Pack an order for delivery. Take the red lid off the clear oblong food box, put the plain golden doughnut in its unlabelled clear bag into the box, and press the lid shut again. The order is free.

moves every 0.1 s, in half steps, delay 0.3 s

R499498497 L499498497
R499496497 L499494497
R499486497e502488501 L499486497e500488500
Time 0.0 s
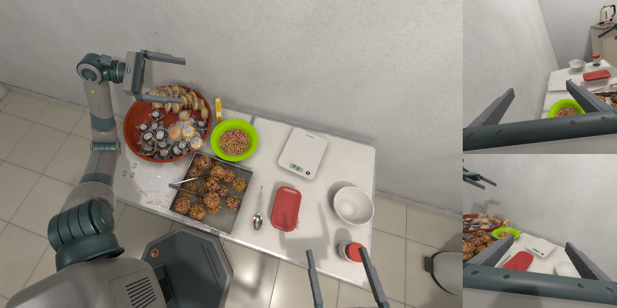C568 R564652241496517598600495505128e534699122 L456630367597524500495523403128e364687333

R499474497e499476502 L499472497e500474500
R499458497e499460502 L499458497e500460500
R498446496e502448501 L498444496e502448501
R499434497e505440503 L498432496e501438505
R499430497e505438503 L499430497e500434507
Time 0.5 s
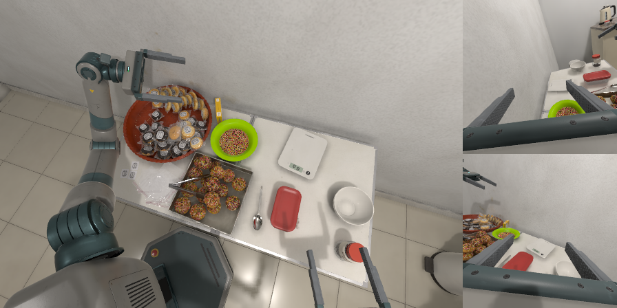C568 R564650241496518598600495505128e534696122 L456628367597524500495523403128e364684333

R499434497e503438502 L499434497e500436504
R498436499e503440502 L499436497e499438502
R498440499e500442500 L499440497e500442500
R499440497e500442500 L499438497e500442500
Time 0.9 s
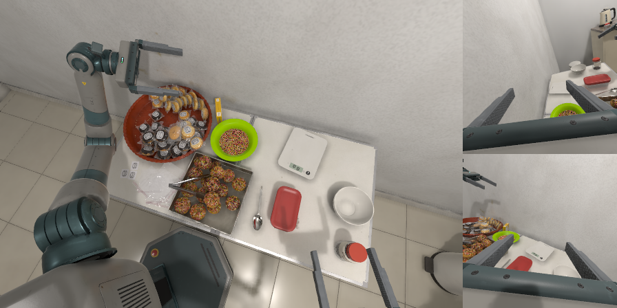C568 R564640240496518598600495505128e535687123 L456618367597524500495523403128e364674333

R499440497e500442500 L499440497e500442500
R499440497e500442500 L499438497e500442500
R499440497e499442502 L498438496e500442500
R498440496e499442502 L498438496e500442500
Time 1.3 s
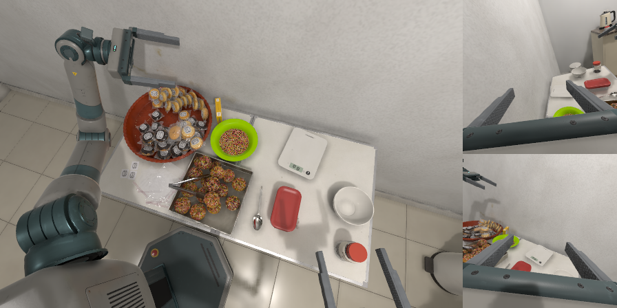C568 R564631241496518598600495505128e535677123 L456609367597524500495523403128e364665333

R498438496e499442502 L498438496e502440501
R498438496e499442502 L499438497e502440501
R499440497e499442502 L499438497e500440500
R499442497e499442502 L499440497e500442500
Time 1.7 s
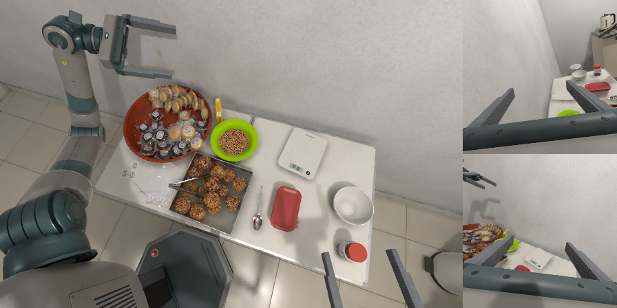C568 R564620241496518598600495505128e535668123 L456598367597524500495523403128e364655333

R499442497e500442500 L499440497e500442500
R499444497e498444499 L498444496e501446498
R499452497e494450499 L498452496e501452494
R499466497e493464500 L498466496e501466494
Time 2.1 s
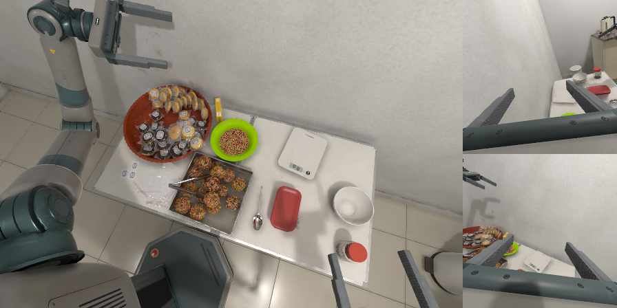C568 R564612241496518598600495505128e535659123 L456590367597524500495523403128e364646333

L499480497
hold
hold
hold
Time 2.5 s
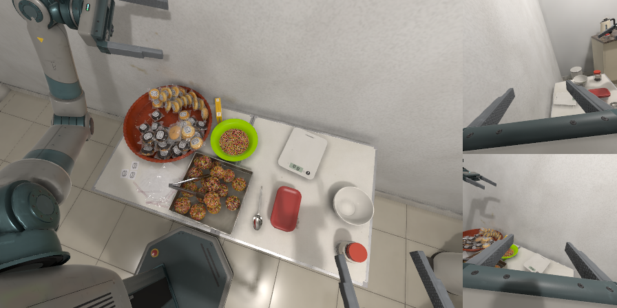C568 R564605241496518598600495505128e534652122 L456583367597524500495523403128e364640332

hold
R493520500500502500500 L523512489498496503500
R487544506499506502500 L551530482496492507500
R482572515499508502500 L583552471493486512500
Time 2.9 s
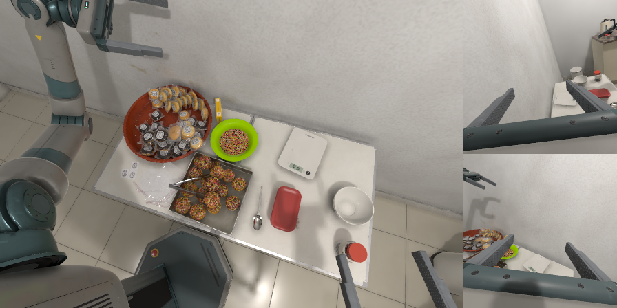C568 R564605241496518598600495505128e534652123 L456583367597524500495523403128e364640333

R480586518497510501500 L602564466489482514500
R477596519497510501500 L613570464488480516500
R474602519496512502500 L617572461488480516500
R473606521496512502500 L617574459488478516500
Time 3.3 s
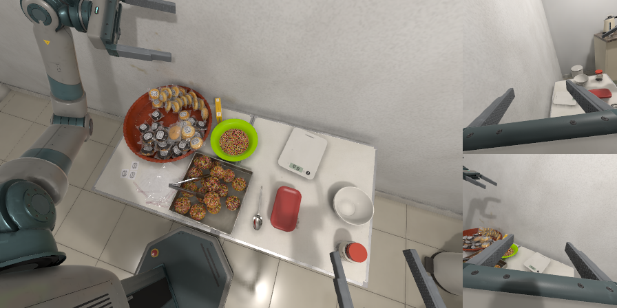C568 R562614243500518598600496501128e529657122 L466590365596529505499519402128e364640332

R473608521496512502500 L614576455488478516500
R472608523496512502500 L612578451488476516500
R472608523496512502500 L609580447488476516500e571484537
R473608521496512502500 L607580444486474515500e595498532
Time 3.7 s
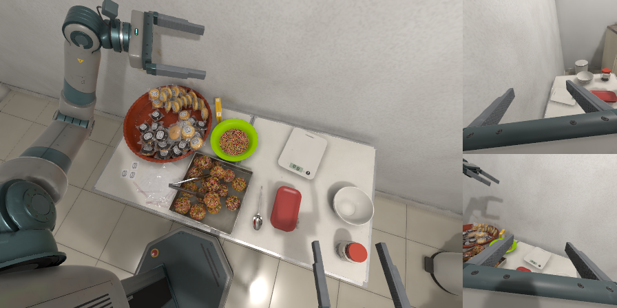C568 R559629246505520598600496496128e518666121 L483600360592537513508513401128e367638335

R473610521496512502500 L605582440486474515500e620516522
R475608522496512502500 L601582435486472515500e639536507
R473608521496512502500 L597582430486472515500e656550490
R473608521496512502500 L592582425486470515500
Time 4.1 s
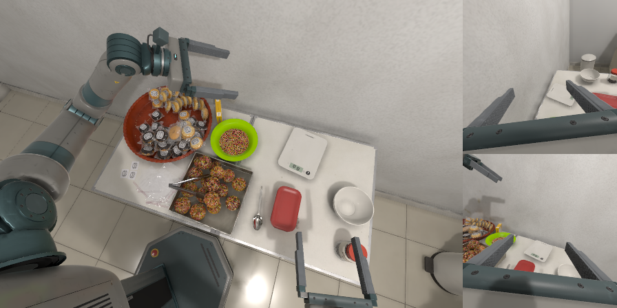C568 R554648250512522597599498489128e505673123 L503616351585548523522507403128e380637341

R473608521496514502500 L588582420486468515500
R472608523496514502500 L583584415486468515500
R473608521496512502500 L578582411487466513500e649550436
R474602519496512502500 L568578412488468512500e625526452
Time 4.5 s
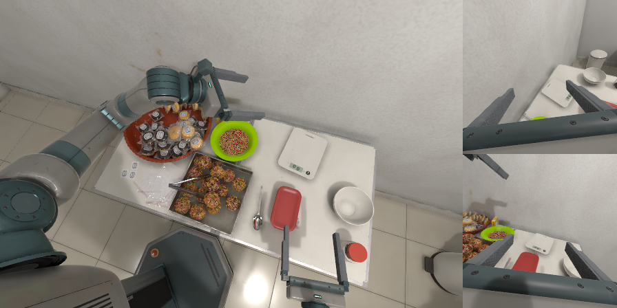C568 R551663254517524596599499483128e493679125 L516628342577556530535502406128e404646338

R475596518496510502500 L559572414489470510500e604494479
R475588518496510502500 L551572416489470510500e592454514
R480582518497510501500 L544572417489470510500e593428528
R481578516497510501500 L540574415489468510500e601424522
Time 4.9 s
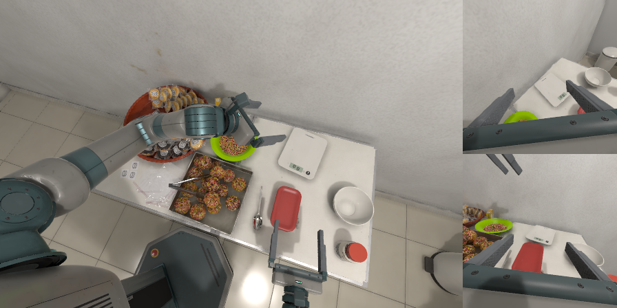C568 R547680257523526594597499476128e481683128 L528641329567563539552499414128e426652330

R482572515497508501500 L537578408488466512500e613440496
R484564511496508502500 L535582400488464512500e623458467
R489542507 L533582389488464512500e628470447
R493522503 L529582384488462512500e627474434
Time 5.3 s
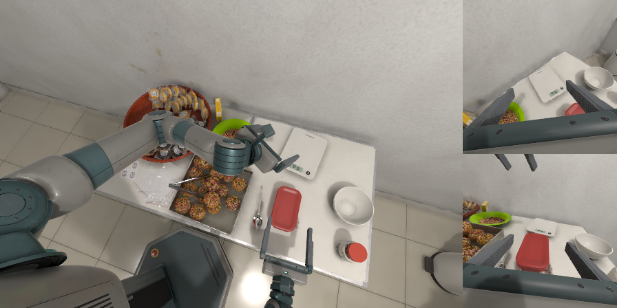C568 R544695261528528592596500471128e473685131 L537655314554570547568497427128e441641333

L524582384488460512500e623474425
R498500499500500500500 L519582380488460512500e622464420
R498498499 L515580380489460510500e618458418
L511576382490462508500e610460412
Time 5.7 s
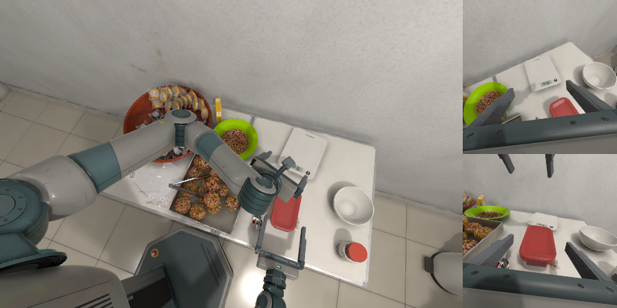C568 R542701262530529591595500469128e470686133 L542667299541575552580497440128e461637323

L510566396490466508500e592464418
L507552415491472506500e571470431
L503532445e543480456
Le521488478
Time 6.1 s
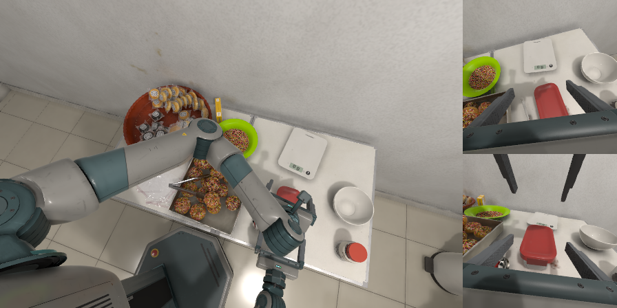C568 R542701262530529591595500469128e470686133 L545681279524580555592499461128e479631310

L498506492497496501500
hold
L498498499
hold
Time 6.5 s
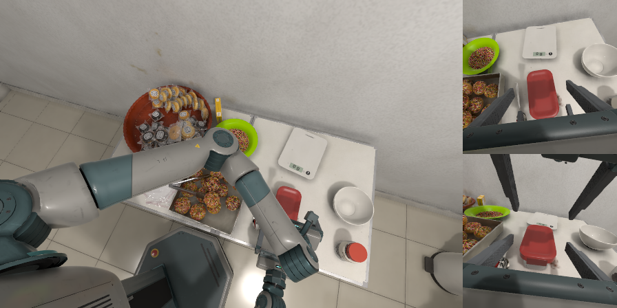C568 R542701262530529591595500469128e470686133 L546685272518581555595500468128e485629304

hold
hold
R497496501
L496496500
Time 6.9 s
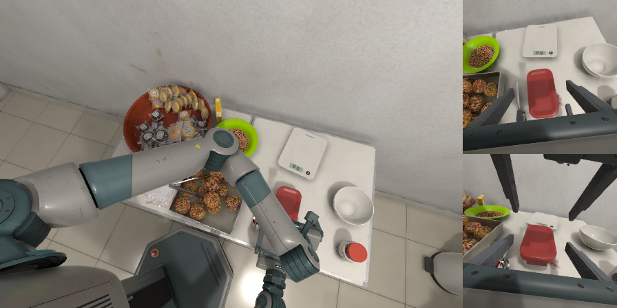C568 R542701262530529591595500469128e470685133 L546685272518582555595500469128e485629304

hold
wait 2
R498502499500500500495 L499502502500500500496
R500526504 L500522504e504488505
R502554513500500500492 L502548508500500500494e509478508
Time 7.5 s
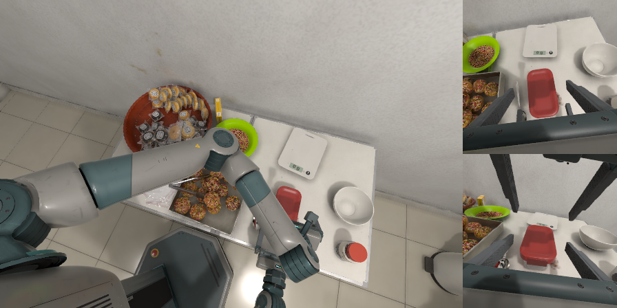C568 R542701262530529591595500469128e470686133 L545685272518582555595500469128e485629304

R505578522 L505574515e512472507
R508588529 L506592518500500500497e513474501
R514576534 L507594519e514478497
R513558536 L506590518e511488493
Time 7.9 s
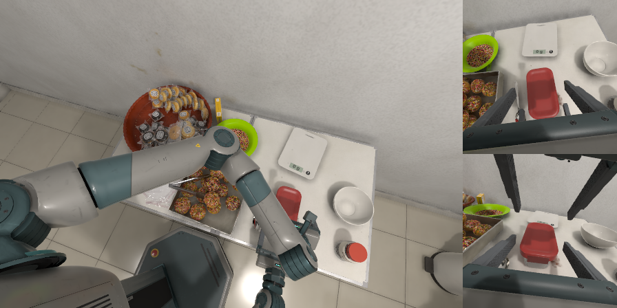C568 R542707263530529591595500469116e472686133 L546691273518582555595500469119e486626305

R510532530 L504574516e504502493
R504514516 L502558513e497512493
L499538509
hold
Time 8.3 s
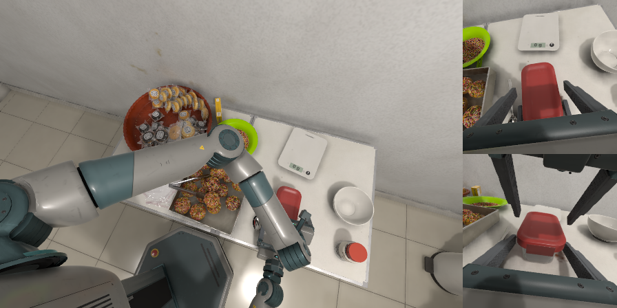C568 R545718269530529591595500469116e479685137 L547707276518581555595500469116e488624304

hold
R498498499500500500460 L498500499498500499464
R500498500500500500460
R497498501500500500460
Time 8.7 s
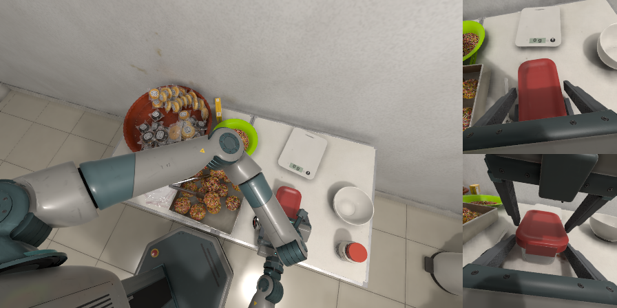C568 R545718270530529591595500469116e480685137 L547711277518582555595500469115e487626303

R497498501500500500469
R497498501
hold
hold
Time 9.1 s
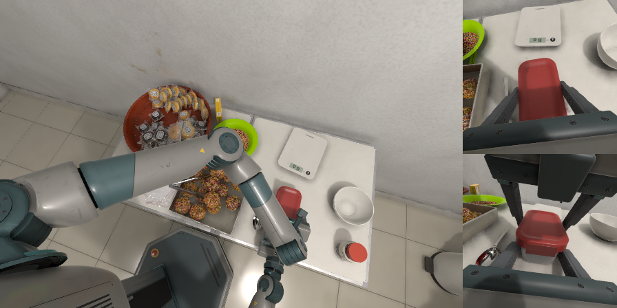C568 R545718270530529591595500469078e480685137 L547711277518582555595500469097e487626303

L498490499
L498484499
L498482499
hold
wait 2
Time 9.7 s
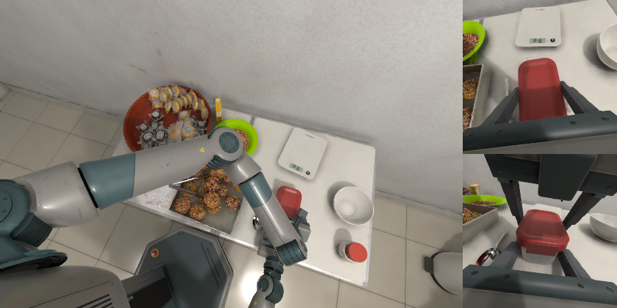C568 R545718270530529591595500469078e480685137 L547709277518582554595500469097e487625304

hold
L500504500
R498498499498500499540 L500510500500502500525
R498498499500500500540 L498510499
R498498499500500500531
hold
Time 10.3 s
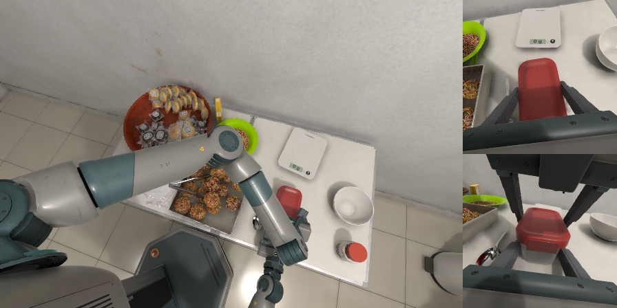C568 R545719270530529591595500469078e480685138 L547709277518582554595500469097e487625304

L498494499
L497470498
L496436495
L497400493e522434518
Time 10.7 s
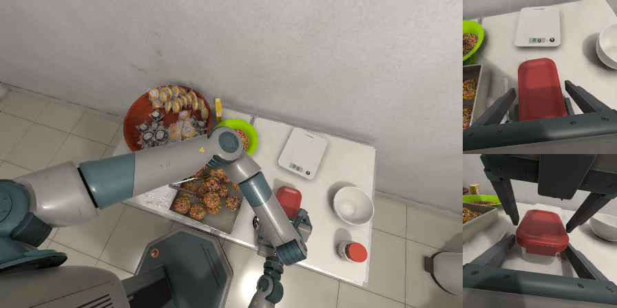C568 R545719270530529591595500469120e480685137 L547710277518582554595500468122e487626304

R497492501 L492378498e527406526
R495468497497500501500 L476382523500506500500e507400554
R493438493495498501503 L453398553502514501500e475414583
R494420494482498506500 L432430588502524501500
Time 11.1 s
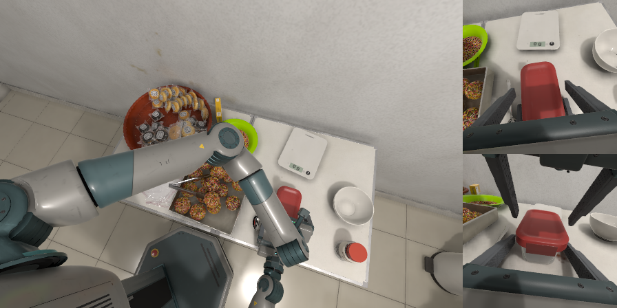C568 R545719270530529591595500469120e480685137 L547701276519582554595500468122e489617307

R498416499469500509500 L418458607502528501500
R502422504457502513500 L412480617500532500500
R507430504451502515504 L411488619500532500500e376460626
R508434502450502516500 L409492618499532502500e363458620
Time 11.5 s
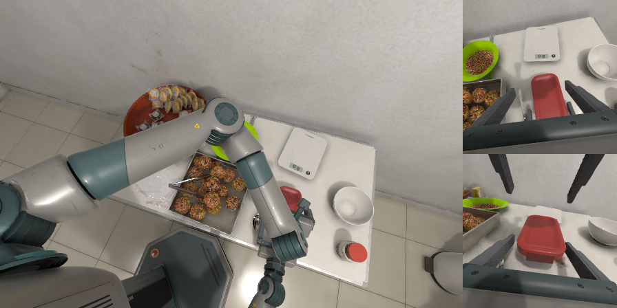C568 R544708269528536589596500470123e473686142 L539685287524582552591500458122e482605322

R508434502450502516500 L409492615502532501500e355456611
R503440502456502515500 L404492610502532501500e340460604
R502450501463502510500 L399494605501532498500e329462592
R500468500477502507500 L393496599501532498500e316464582
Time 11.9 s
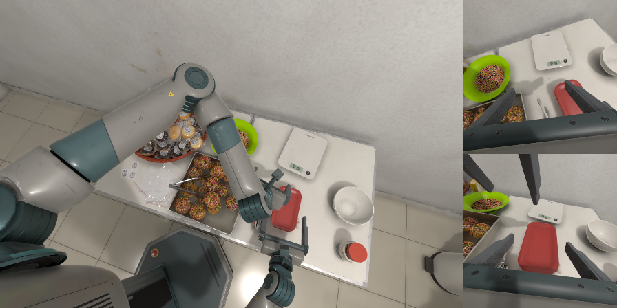C568 R545698270524560576595500470127e477685157 L525683306533582547582499443122e461599342

R501480498486500503500 L385496592501532498497e304468568
L381498584502532497500e294470553
L381498575502532497500e283480536
R498498499 L398498560502526497500e311490518
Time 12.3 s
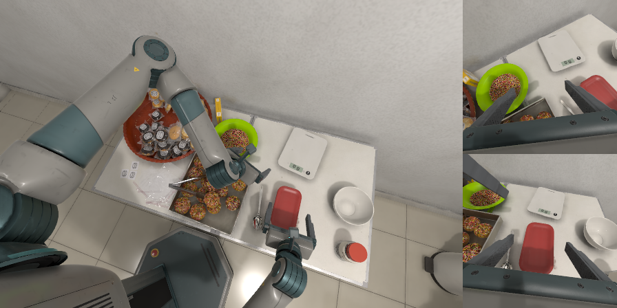C568 R545692271522572566595500469127e484682167 L511683321541581542572499431121e433593355

L418500542502520497500e348502503
L439498531502514497500e381506495
L448500524501512498500e395506492
L450500524501512498500e393512486
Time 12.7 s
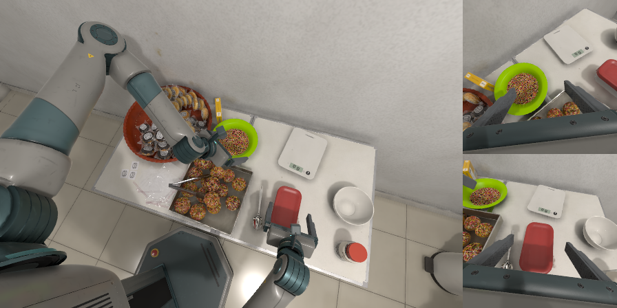C568 R545691271521573565595500469127e485682167 L492683333549580534559499419119e402591360

L457498521501510498500e403520483
L466498514501508498500e425516485
L473498509e443510489
L479498508501504498500e458508488
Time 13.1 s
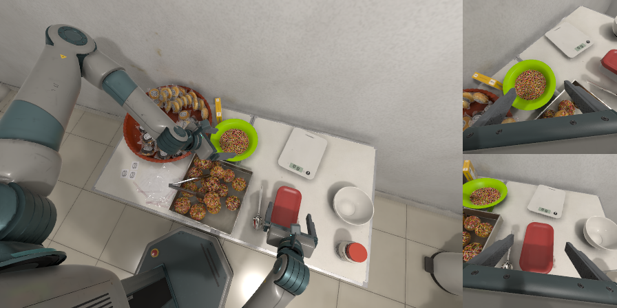C568 R545691271521573565595500469127e485682167 L484684337552579531553499415119e385593358

L481498507501504498500e460506489
L482498506501504498500e462508489
L481498505501504498500e465508488
L480498506501504498500e467502489
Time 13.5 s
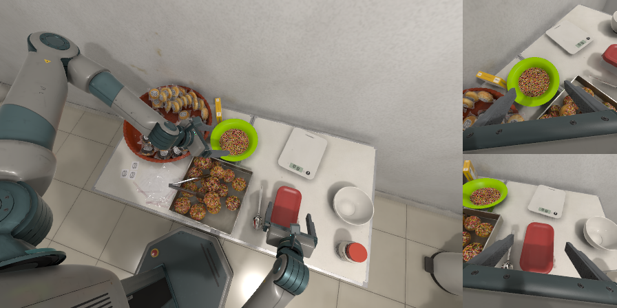C568 R545691271521573565595500469127e485682167 L481684338553579530551498414119e377595356

L481498505e469502490
L482498506501504498500e469500490
L482498506e469500490
L481498507501504498500e470500488
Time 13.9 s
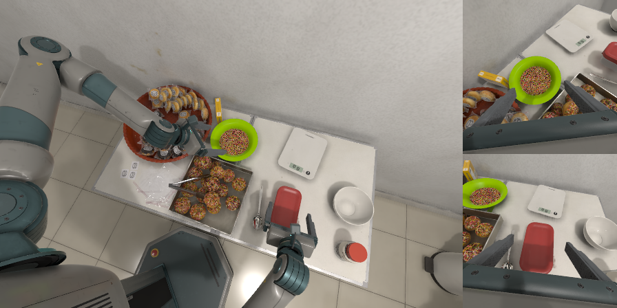C568 R545691271521573565595500469127e485682167 L478684340555579529549498413119e371595354

L480498506500504500500e474498489
L480498506500504500500e474498489
L480498506501504498500e474496489
L482498506501504498497e476496490
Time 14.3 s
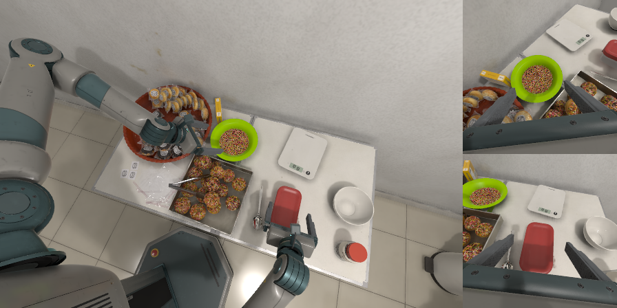C568 R545691271521573565595500469127e485682167 L475684341556578528547498412119e367595352

L484498504501504498500e476498490
L485498502e473500491
L485498502501504498500e474502489
L484498504e478500489
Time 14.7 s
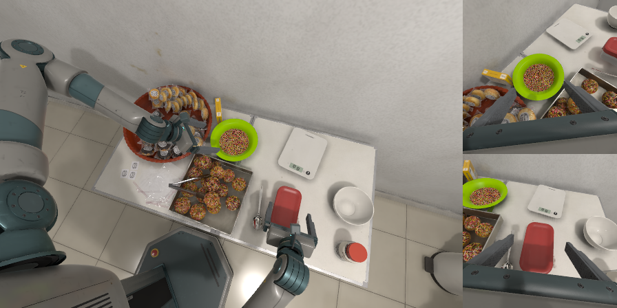C568 R545691271521573565595500469127e485682167 L472684342557578527545498411116e362594351

L484498504501504498500e478498489
L484498504e480498490
L485498502500504500500e480498490
L484498504e482496491
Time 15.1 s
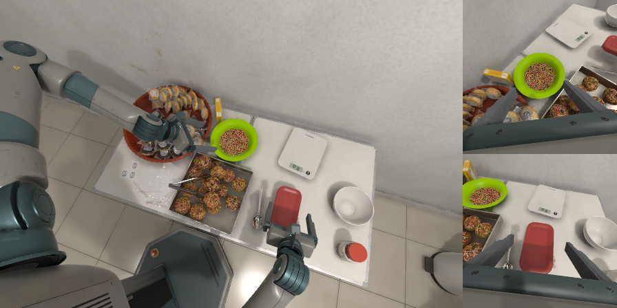C568 R545691271521573565595500469127e485682167 L470684343558577526543498410116e359594349

L484498504502504501500
L483498501
L485498502501502498500e477502488
L484498504501502498500e475502487
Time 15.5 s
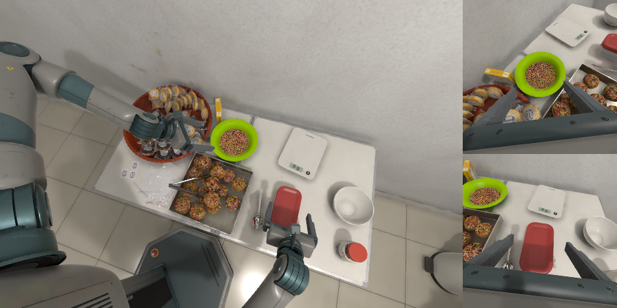C568 R545691271521573565595500469127e485682167 L467684344558577525542498409116e356593348

L482498506501502498500e475500487
L482498506501504498500e472500485
L482498506e473506483
L484498504e473508483
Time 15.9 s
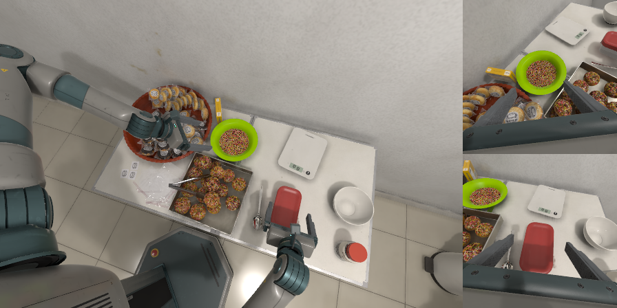C568 R545691271521573565595500469127e485682167 L465684345559577524540498409116e352593346

L482498503500502500500e472512481
L479498504500504500500e470514477
L460498511501508498500e441520455
L436500517502514497500e406530424
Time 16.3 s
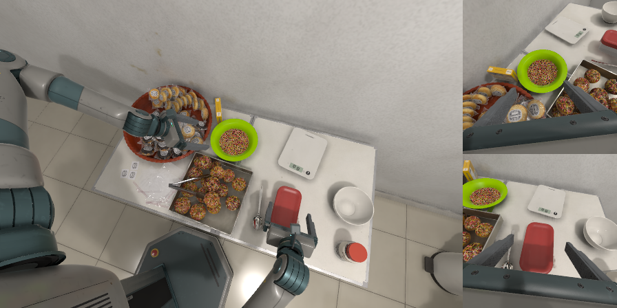C568 R545691271521573565595500469127e485682167 L463684346560577524539498408116e347595343

L414502525503516495497e386546395
L406500527503518495500e385554381
L403500528504518493500e399556377
L404500526504520493500e415552382
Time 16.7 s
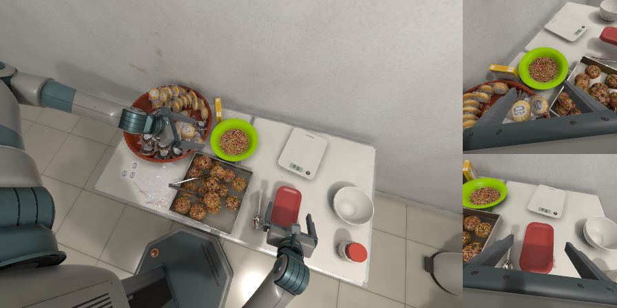C568 R545691271521573565595500469127e485682167 L454685348562576520533498406113e335599333

L403502525504520493500e426546387
L398502525504520493500e439544393
L391502525504520493497e452552394
L380502528502524492500e464576387
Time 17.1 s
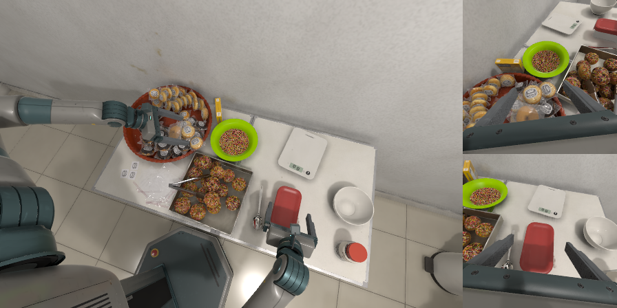C568 R545691271521573565595500469127e485682167 L441685352565574515524498403113e320607314

L377502525502524492500e482596388
L386500522502524492500e501606402
L410500513502520492500e512590430
L445500506e512558461
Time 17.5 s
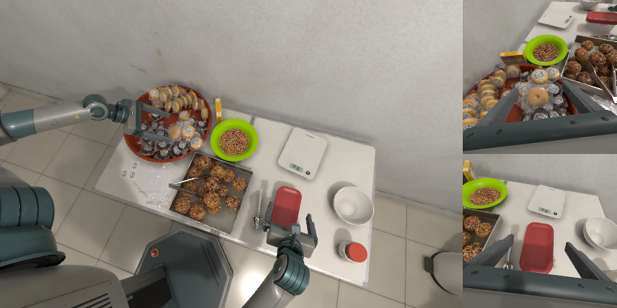C568 R545691271521573565595500469127e485682168 L423687357569572509514499401110e313617296

Le508528484
hold
hold
hold
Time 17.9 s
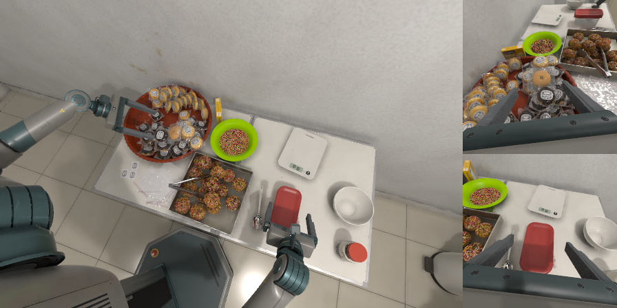C568 R545691271521573565595500469127e485682168 L409687359572569503504500400110e315629287

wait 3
L502498497
hold
hold
L499498497
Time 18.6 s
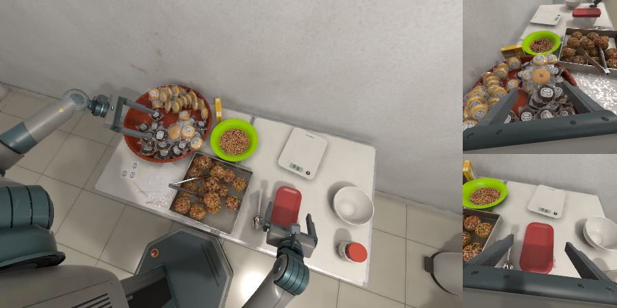C568 R545691271521573565595500469127e485682168 L409687360572569502503500400110e315629287

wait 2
R502520504502500501497 L518514497e521536496
R504540512502500501494 L540534496e536556503
R507560519 L566556496e548568513
R508564521500500500497 L582570496e551560524
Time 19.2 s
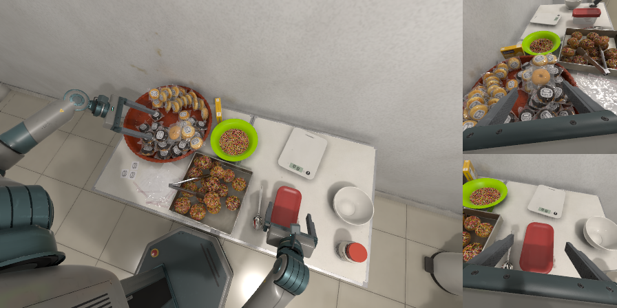C568 R545691271521573565595500469127e485682168 L409687359572569502503500400110e315630287

R509566520 L584572497e551552529
R507562519 L578568496e549546527
R506556513 L565556497e542538523
R504546509 L551544496e535532519
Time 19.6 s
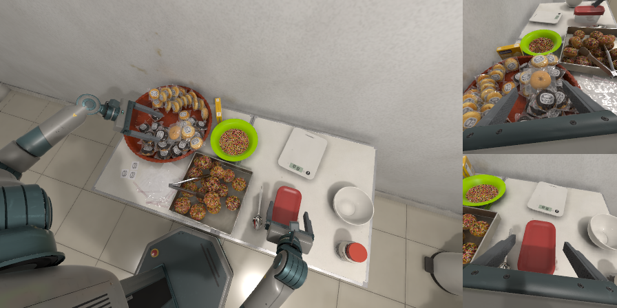C568 R547702275521573565595500469118e484682168 L421698359572569502503500400110e323640289

R502530504 L532528498e523520512
Le512510507
hold
R498500499500500500462 L500498496499500502460
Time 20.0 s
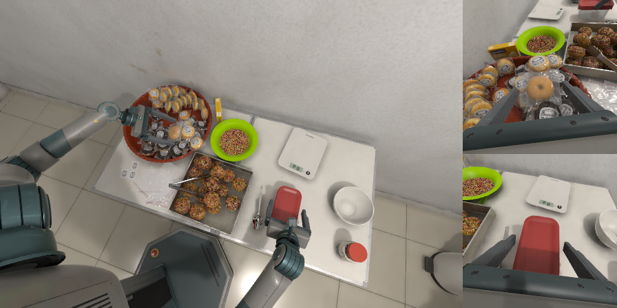C568 R547710277521573565595500469118e483682168 L430706359572569502503500400110e329645292

L499498497499500502460
L499498497500500500460
hold
L499498497500500500461
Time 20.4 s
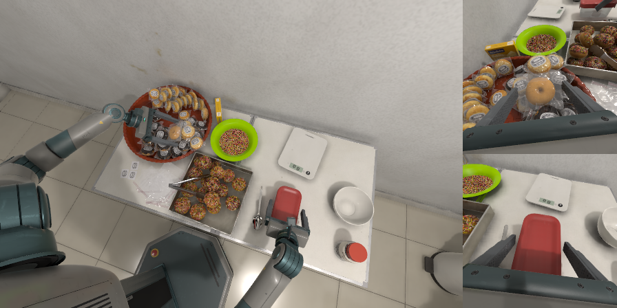C568 R547711277521573565595500469097e483682168 L431706359572570502503500400110e329645293

hold
hold
hold
R499494497 L499492497
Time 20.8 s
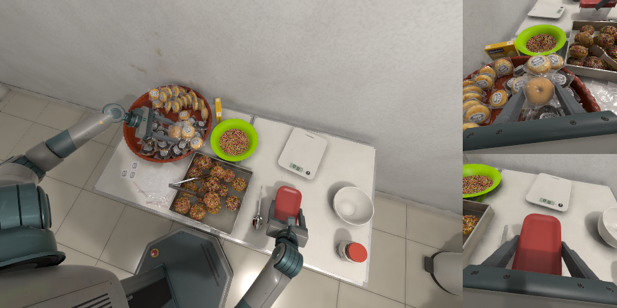C568 R547711277521573565595500469097e483682168 L431707359572569502503500400061e329645293

R499480497 L499470497
R499460497 L502442497
R499430497e510494518 L507406493
R503402495e519490523 L513382489
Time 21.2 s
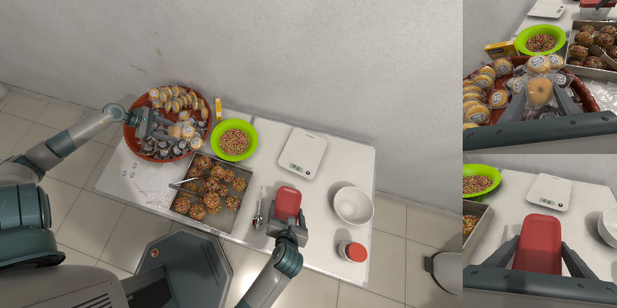C568 R547709277521573565595500469097e483682168 L431705359572570502503500400060e329645293

R517386475e535486516 L516380486
R534388453e549486500 L517396484
R555412421e557488472 L512430488
R571442398e560492448
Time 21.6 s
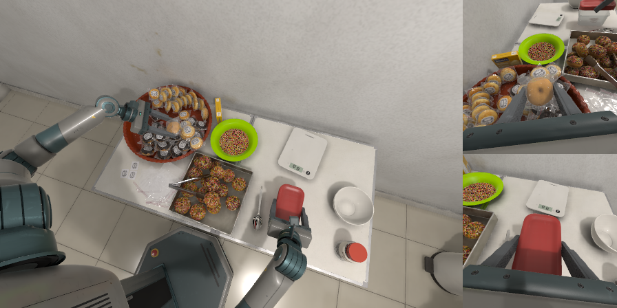C568 R549695275521573565595500469097e485681171 L433688358571570502503500400060e325638296

R584468382e558492428
R588480375e556492419
R590486375e554490416 L499496497
R587490377e550488418
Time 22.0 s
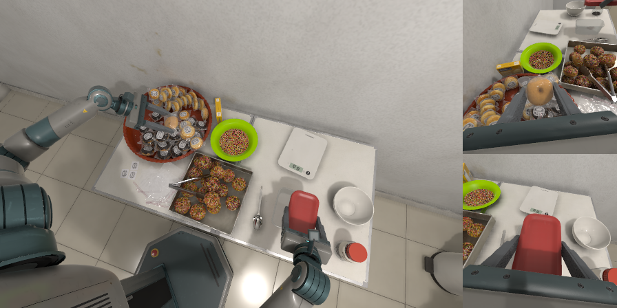C568 R558686263521573565595500469097e495679164 L434682357571570502503500400060e323635297

R578492391e542486427
R564492410
R541494441
hold
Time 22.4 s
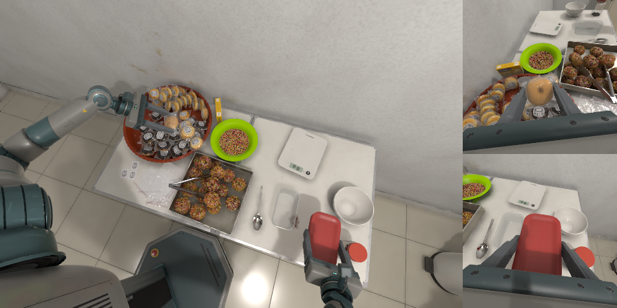C568 R572685244521573565595500469097e503677151 L434682357572570502503500400060e323635297

hold
hold
hold
L525498478502502501500
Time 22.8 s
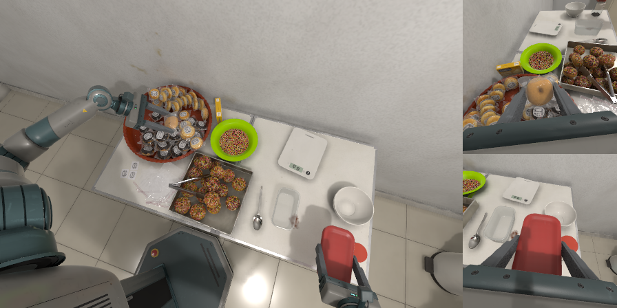C568 R577684237521573565595500469097e506676146 L434682357572570502503500400060e323635297

L554500458502504504500
L587502434502508508500
R501498498 L605504421503510511500e545516553
L615504411503510511500
L619504409503510511500
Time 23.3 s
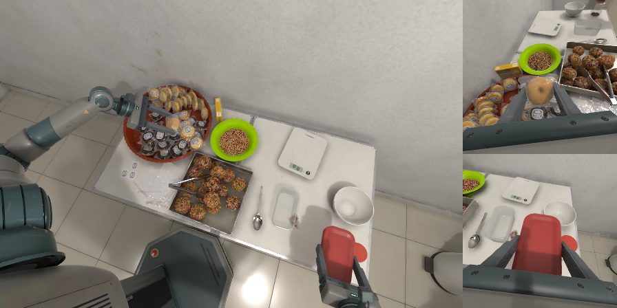C568 R577684237521573565595500469097e506676146 L440682352570571501501500400060e325636300

L621504405501510510500
L623502406501512510500
L621504405501512510500
L622502408501512510500
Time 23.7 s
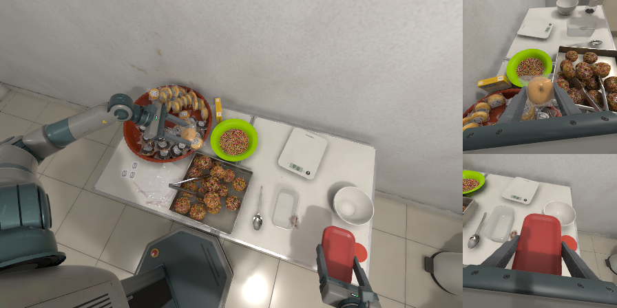C568 R578684237521573565595500469097e506676146 L457683340566575499497501400060e336640310

L620504407503512511500
L622502408503512511500
L623504406503512511500
L623504406501510510500e676574500
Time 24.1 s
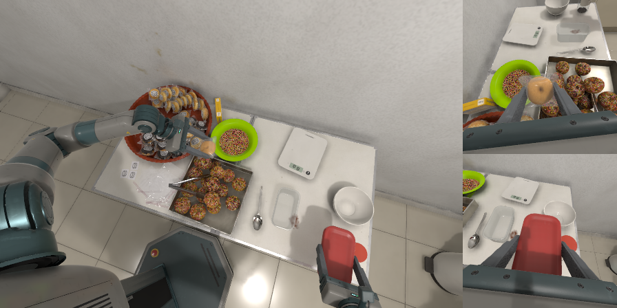C568 R578684237521573565595500469097e506676146 L476685326562579495490501400060e355647320

L623504406501510510500e679570487
L621502405501512510500e681562477
L621502405501512510500
L623502406503512511500
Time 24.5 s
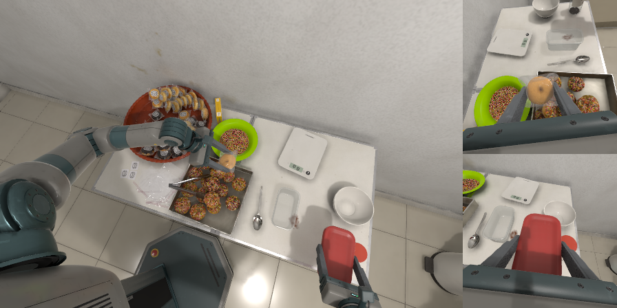C568 R578684237521573565595500469097e506676146 L496686312556582493485502401060e381659322

L623502406503512511500
L623502406503512511500
L621502405501512510500
L620506407501510510500e657500439
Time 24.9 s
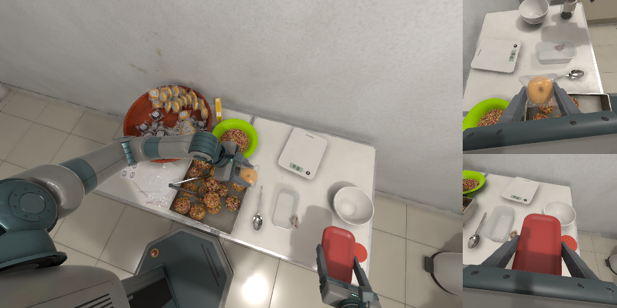C568 R578684237521573565595500469097e506676146 L515687298551586490479501402060e409666317

L615516411501510510500e641496434
L607530417502510508500
L577550439503508507500
L546560463
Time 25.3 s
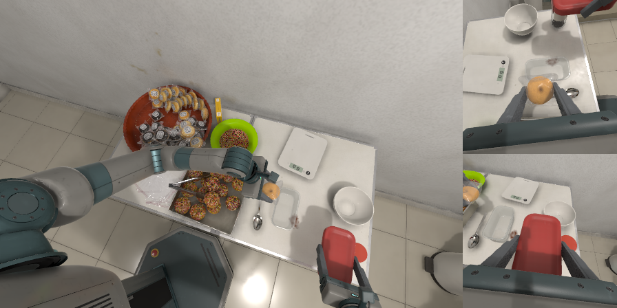C568 R578684237521573565595500469097e506676146 L535688284544589488473501404060e434667309

L519550484
L506530494
hold
hold
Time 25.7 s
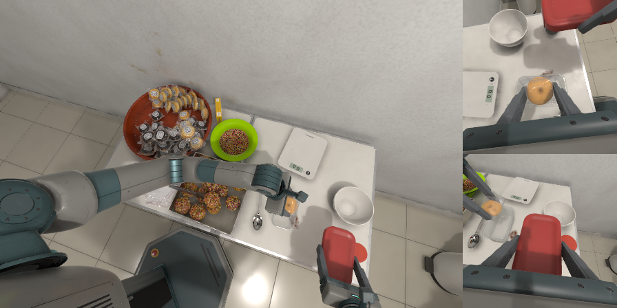C568 R578684236521573565595500469097e506676146 L548696274540591487469501405060e444667302

hold
R498498499
hold
hold
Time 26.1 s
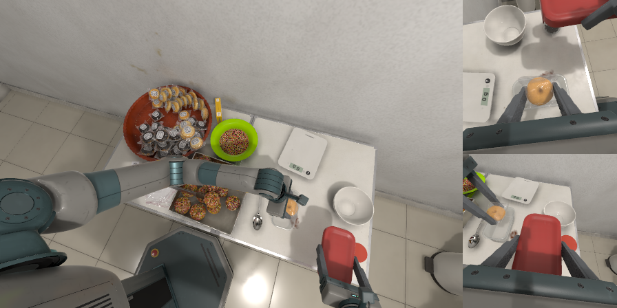C568 R578684236521573565595500469097e506676146 L548699274540591487469501405060e443667302

L497498501
L496498502
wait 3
L497522501
L497546501497500501500
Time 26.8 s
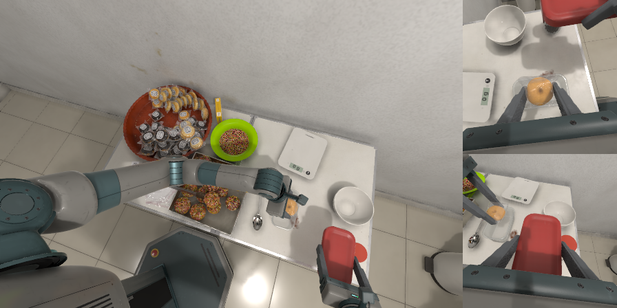C568 R578684236521573565595500469097e506676146 L548699274540591487469501405060e443667302

L496566502
L497572501
L499570502e483518482
L497566501
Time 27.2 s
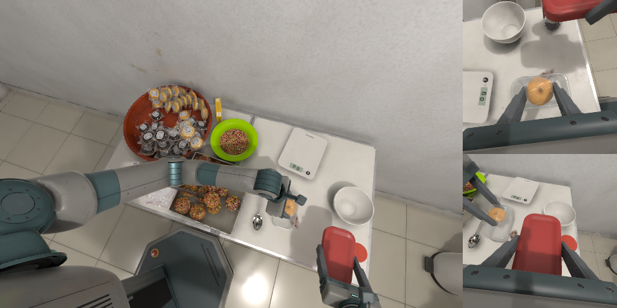C568 R578684236521573565595500469097e506676146 L548706274540591486469499405060e441668301

L498560499
L498552499501500498526
L498538499
hold
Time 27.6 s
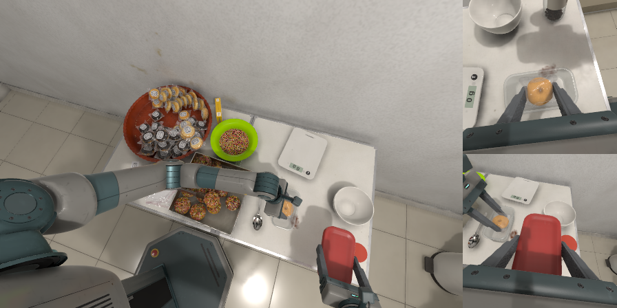C568 R578684236521573565595500469097e506676146 L548716275540591486469499405060e439671299

hold
L498496499
L495476501
L489450503
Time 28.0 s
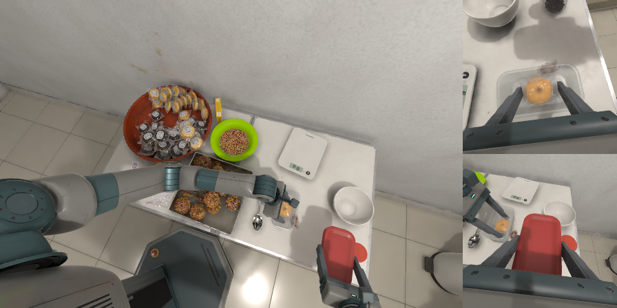C568 R578684236521573565595500469097e506676146 L548720275540591486468500405086e437672298

L482418506
L477400507
L468386511e503482530
L457380513498500496500
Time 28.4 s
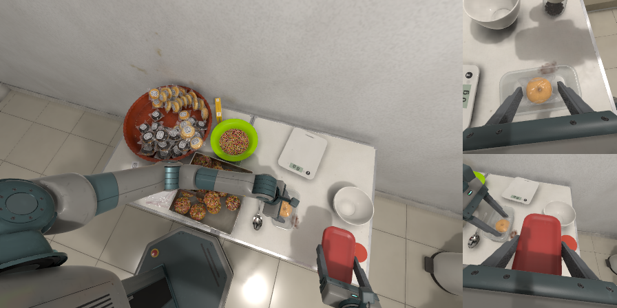C568 R578684236521573565595500469097e506676146 L547715275541590486469500405086e437671300

L436392520496500488500
L412414528493500477500
L392440535490500470500
L381456538489500465500
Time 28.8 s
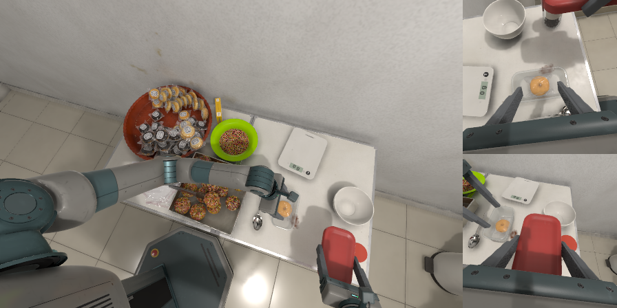C568 R578684236521573565595500469097e506676146 L539695277544589486469500405086e435668305

L378464538488500462500e294498531
L379468536488500462500e285486521
L393474533489500465500e307476513
L413478527492502471500e339470510
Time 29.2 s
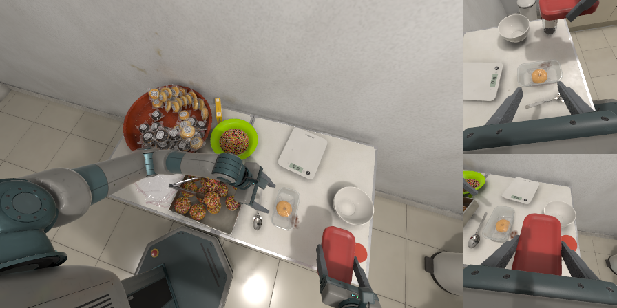C568 R577684236521573565595500469097e506676146 L523688283557580481469500405086e409669312

L443486517
L471492508496500491500
L489496503
hold
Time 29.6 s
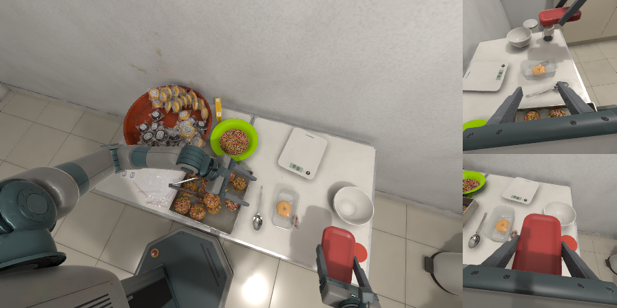C568 R577684236521573565595500469097e506676146 L509685287569568477469500405086e382666314

hold
hold
hold
hold
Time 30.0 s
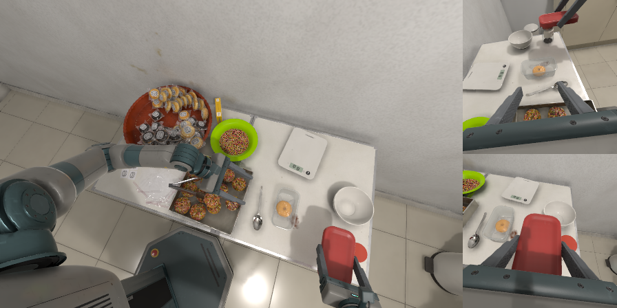C568 R578684237521573565595500469097e506676146 L507685288571567477469500405086e380665314

L499498497
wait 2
R478500524502500501500
R459504552503500502500
R433508586505500503500e460516558
R419510605507502504500e451518573
R410510616507500507500e443518582
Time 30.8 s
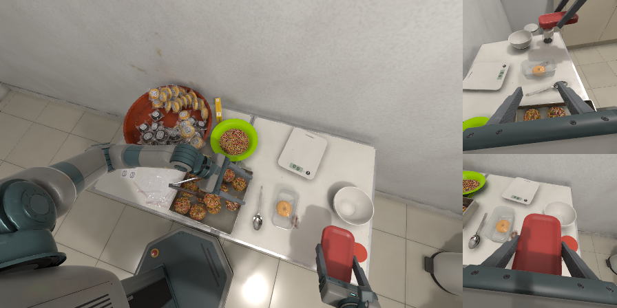C568 R575684239520573565595501469097e504677148 L508685287570567477469500405086e380665313

R405512620507500507500e441514581
R409516618507500507500e440510578
R413526611507500507500e438508570
R426546595
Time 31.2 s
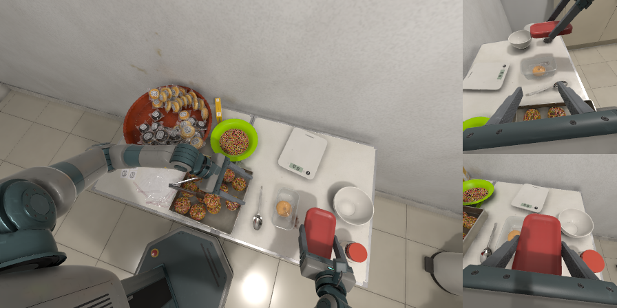C568 R560687259518571568595505469097e496679160 L507685288571567477469500405086e380665313

R441566574507500504500
R461578544
R479576522
R491554506
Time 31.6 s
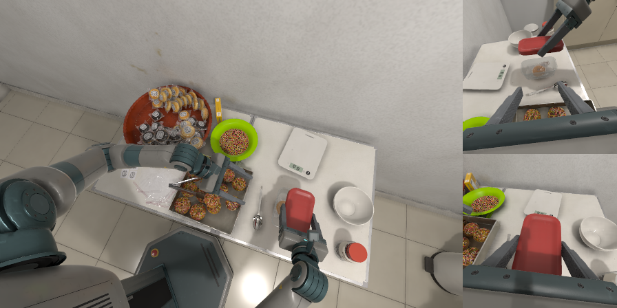C568 R549695274516570570595509469097e487681169 L507685288571567477469500405086e380665313

R497530501
R498510499500500500500
hold
hold
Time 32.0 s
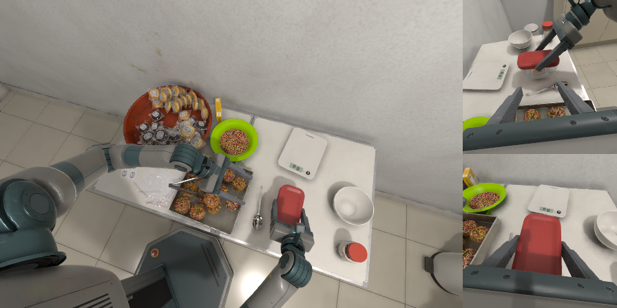C568 R547703276516569571595510469097e483682168 L507685288570567477469500405086e380665313

hold
R501514498
R501528498e495500501
R501528498e495502501
R500516500500500500500e495500504
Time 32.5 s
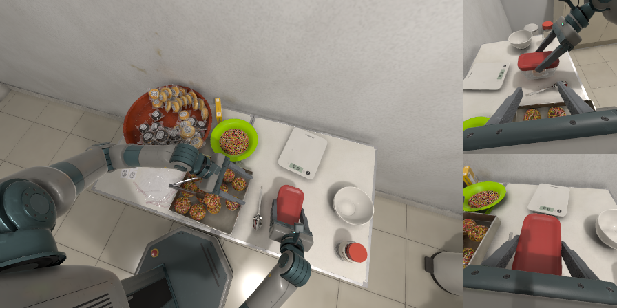C568 R547704276516569571595510469097e483682168 L507685288571567477469500405086e380665313

R496506502
R493500507 L499498497
R493498507
hold
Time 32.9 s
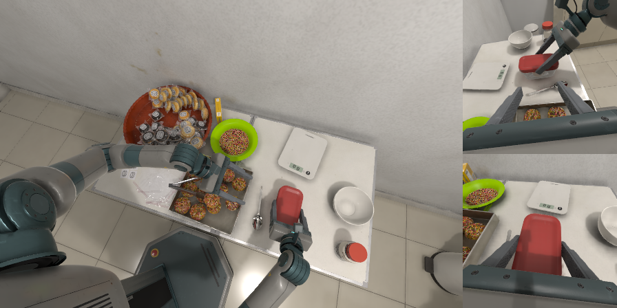C568 R547708277516569571595510469097e482682168 L507685288570567477469500405086e380665313

R496500502498500496500
R497502501494500494500
R497506501491500492500
R499506502489500491500
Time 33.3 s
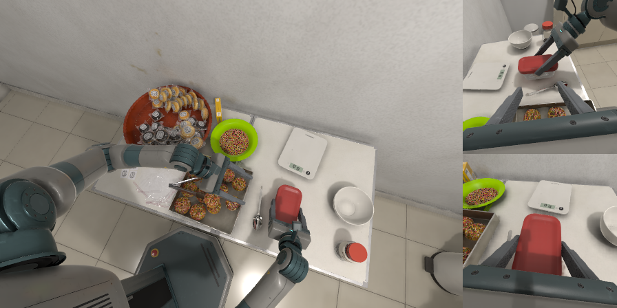C568 R547708278516569570595510469097e481682169 L507685288571567477469500405086e380665313

R499510502489500491500
R497512501491500492500
R498510499494500494500
R499504497
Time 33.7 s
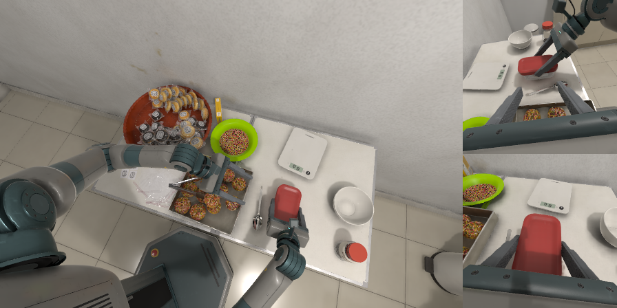C568 R546709278519572567595504469097e481682170 L507685288571567477469500405086e380665313

hold
hold
R499504497
R499512497
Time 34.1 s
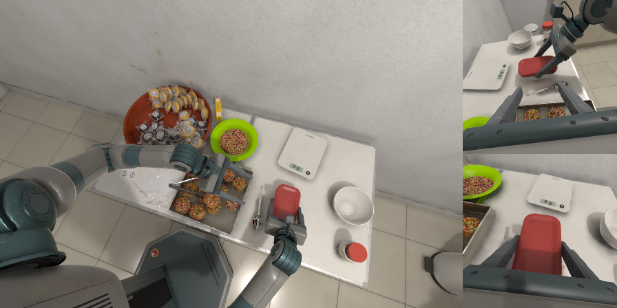C568 R546710279521573565595500469097e481682171 L507685288570567477469500405086e380665313

R499518497
R499522497
hold
R499522497
hold
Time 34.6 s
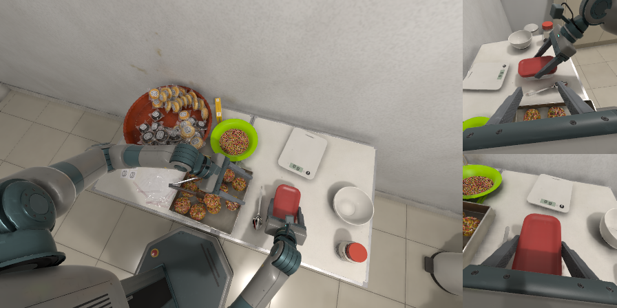C568 R546711278521573565595500469097e481682170 L507685287571567477469500405086e380665313

hold
R499512497
R499502497
R499492497
R499486497
R499484497
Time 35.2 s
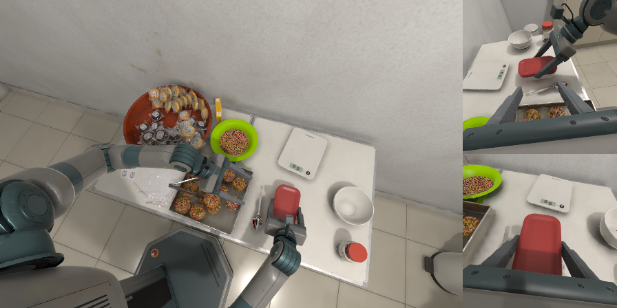C568 R546711279521573565595500469097e481682170 L507685288571567477469500405086e380665313

hold
R497490498
hold
hold
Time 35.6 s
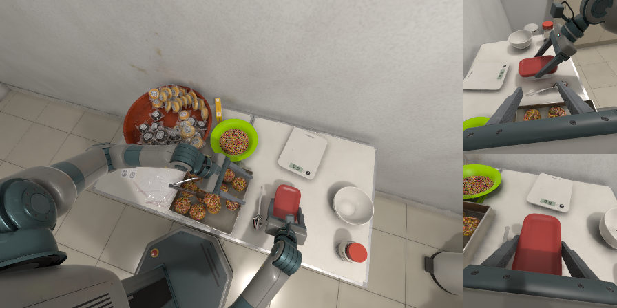C568 R547710278521574564595500469097e481682171 L508685288570567477469500405086e380665313

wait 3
R499496497
hold
hold
R499502497
R499510497500500500527
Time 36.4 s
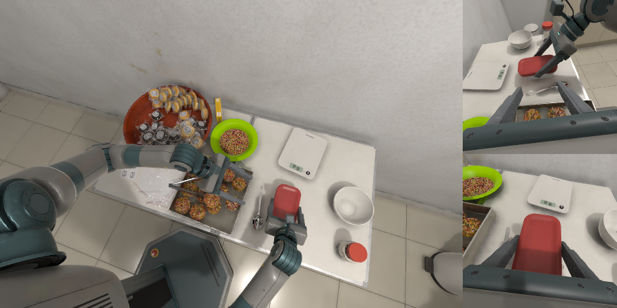C568 R546709278521573565595500469097e481682171 L507685288570567477469500405086e380665313

R499510497
hold
hold
R499496495
R495476485
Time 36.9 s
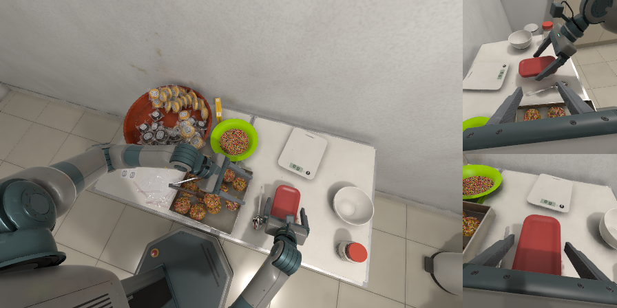C568 R546710278521573564595500469124e481682170 L507685288571567477469500405086e380665313

R492450471
R492422455503496499500
R495404443505494499500e517504468
R504392432509490496500e528502458
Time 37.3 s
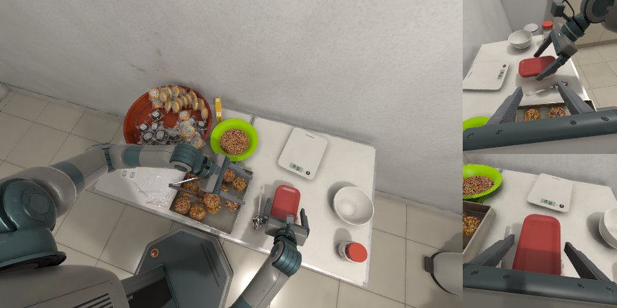C568 R546708277521574564595500469124e481682169 L507685288570567477469500405086e380665313

R510390429512488496500
R515400434512488496500
R513418445511488497500
R509446463
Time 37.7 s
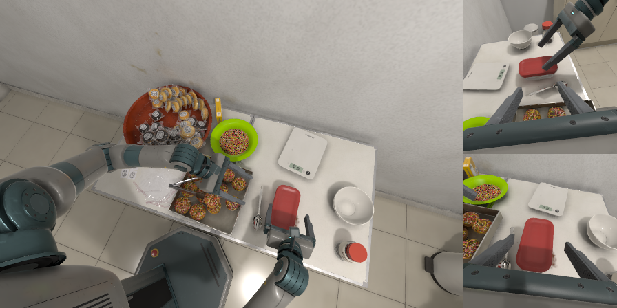C568 R546692267519571568596500473124e484683163 L507685288571567477469500405086e380665313

hold
hold
hold
hold
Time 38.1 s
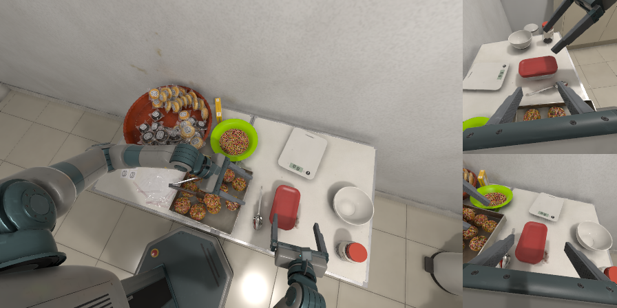C568 R548682261517567572597500477124e489682158 L507685288571567477469500405086e380665313

hold
hold
hold
hold
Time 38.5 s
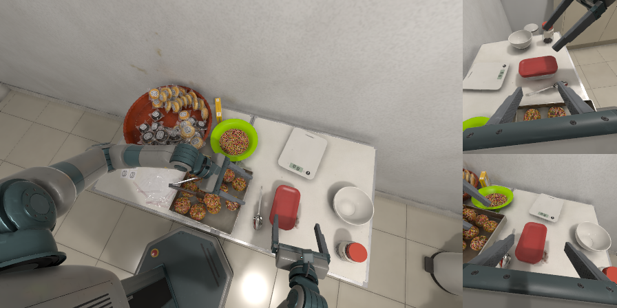C568 R548682261517567572597500478124e490682158 L507685288571567477469500405086e380665313

hold
hold
hold
hold
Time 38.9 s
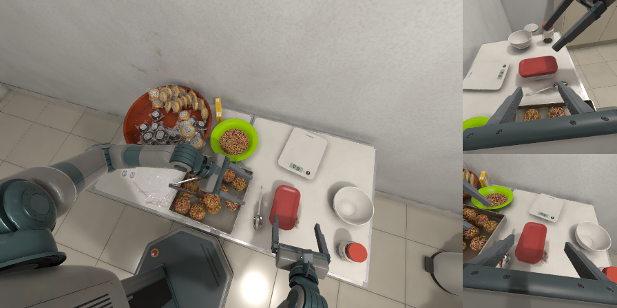C568 R548682261517567572597500478124e490682158 L507685288571567477469500405086e380665313

done
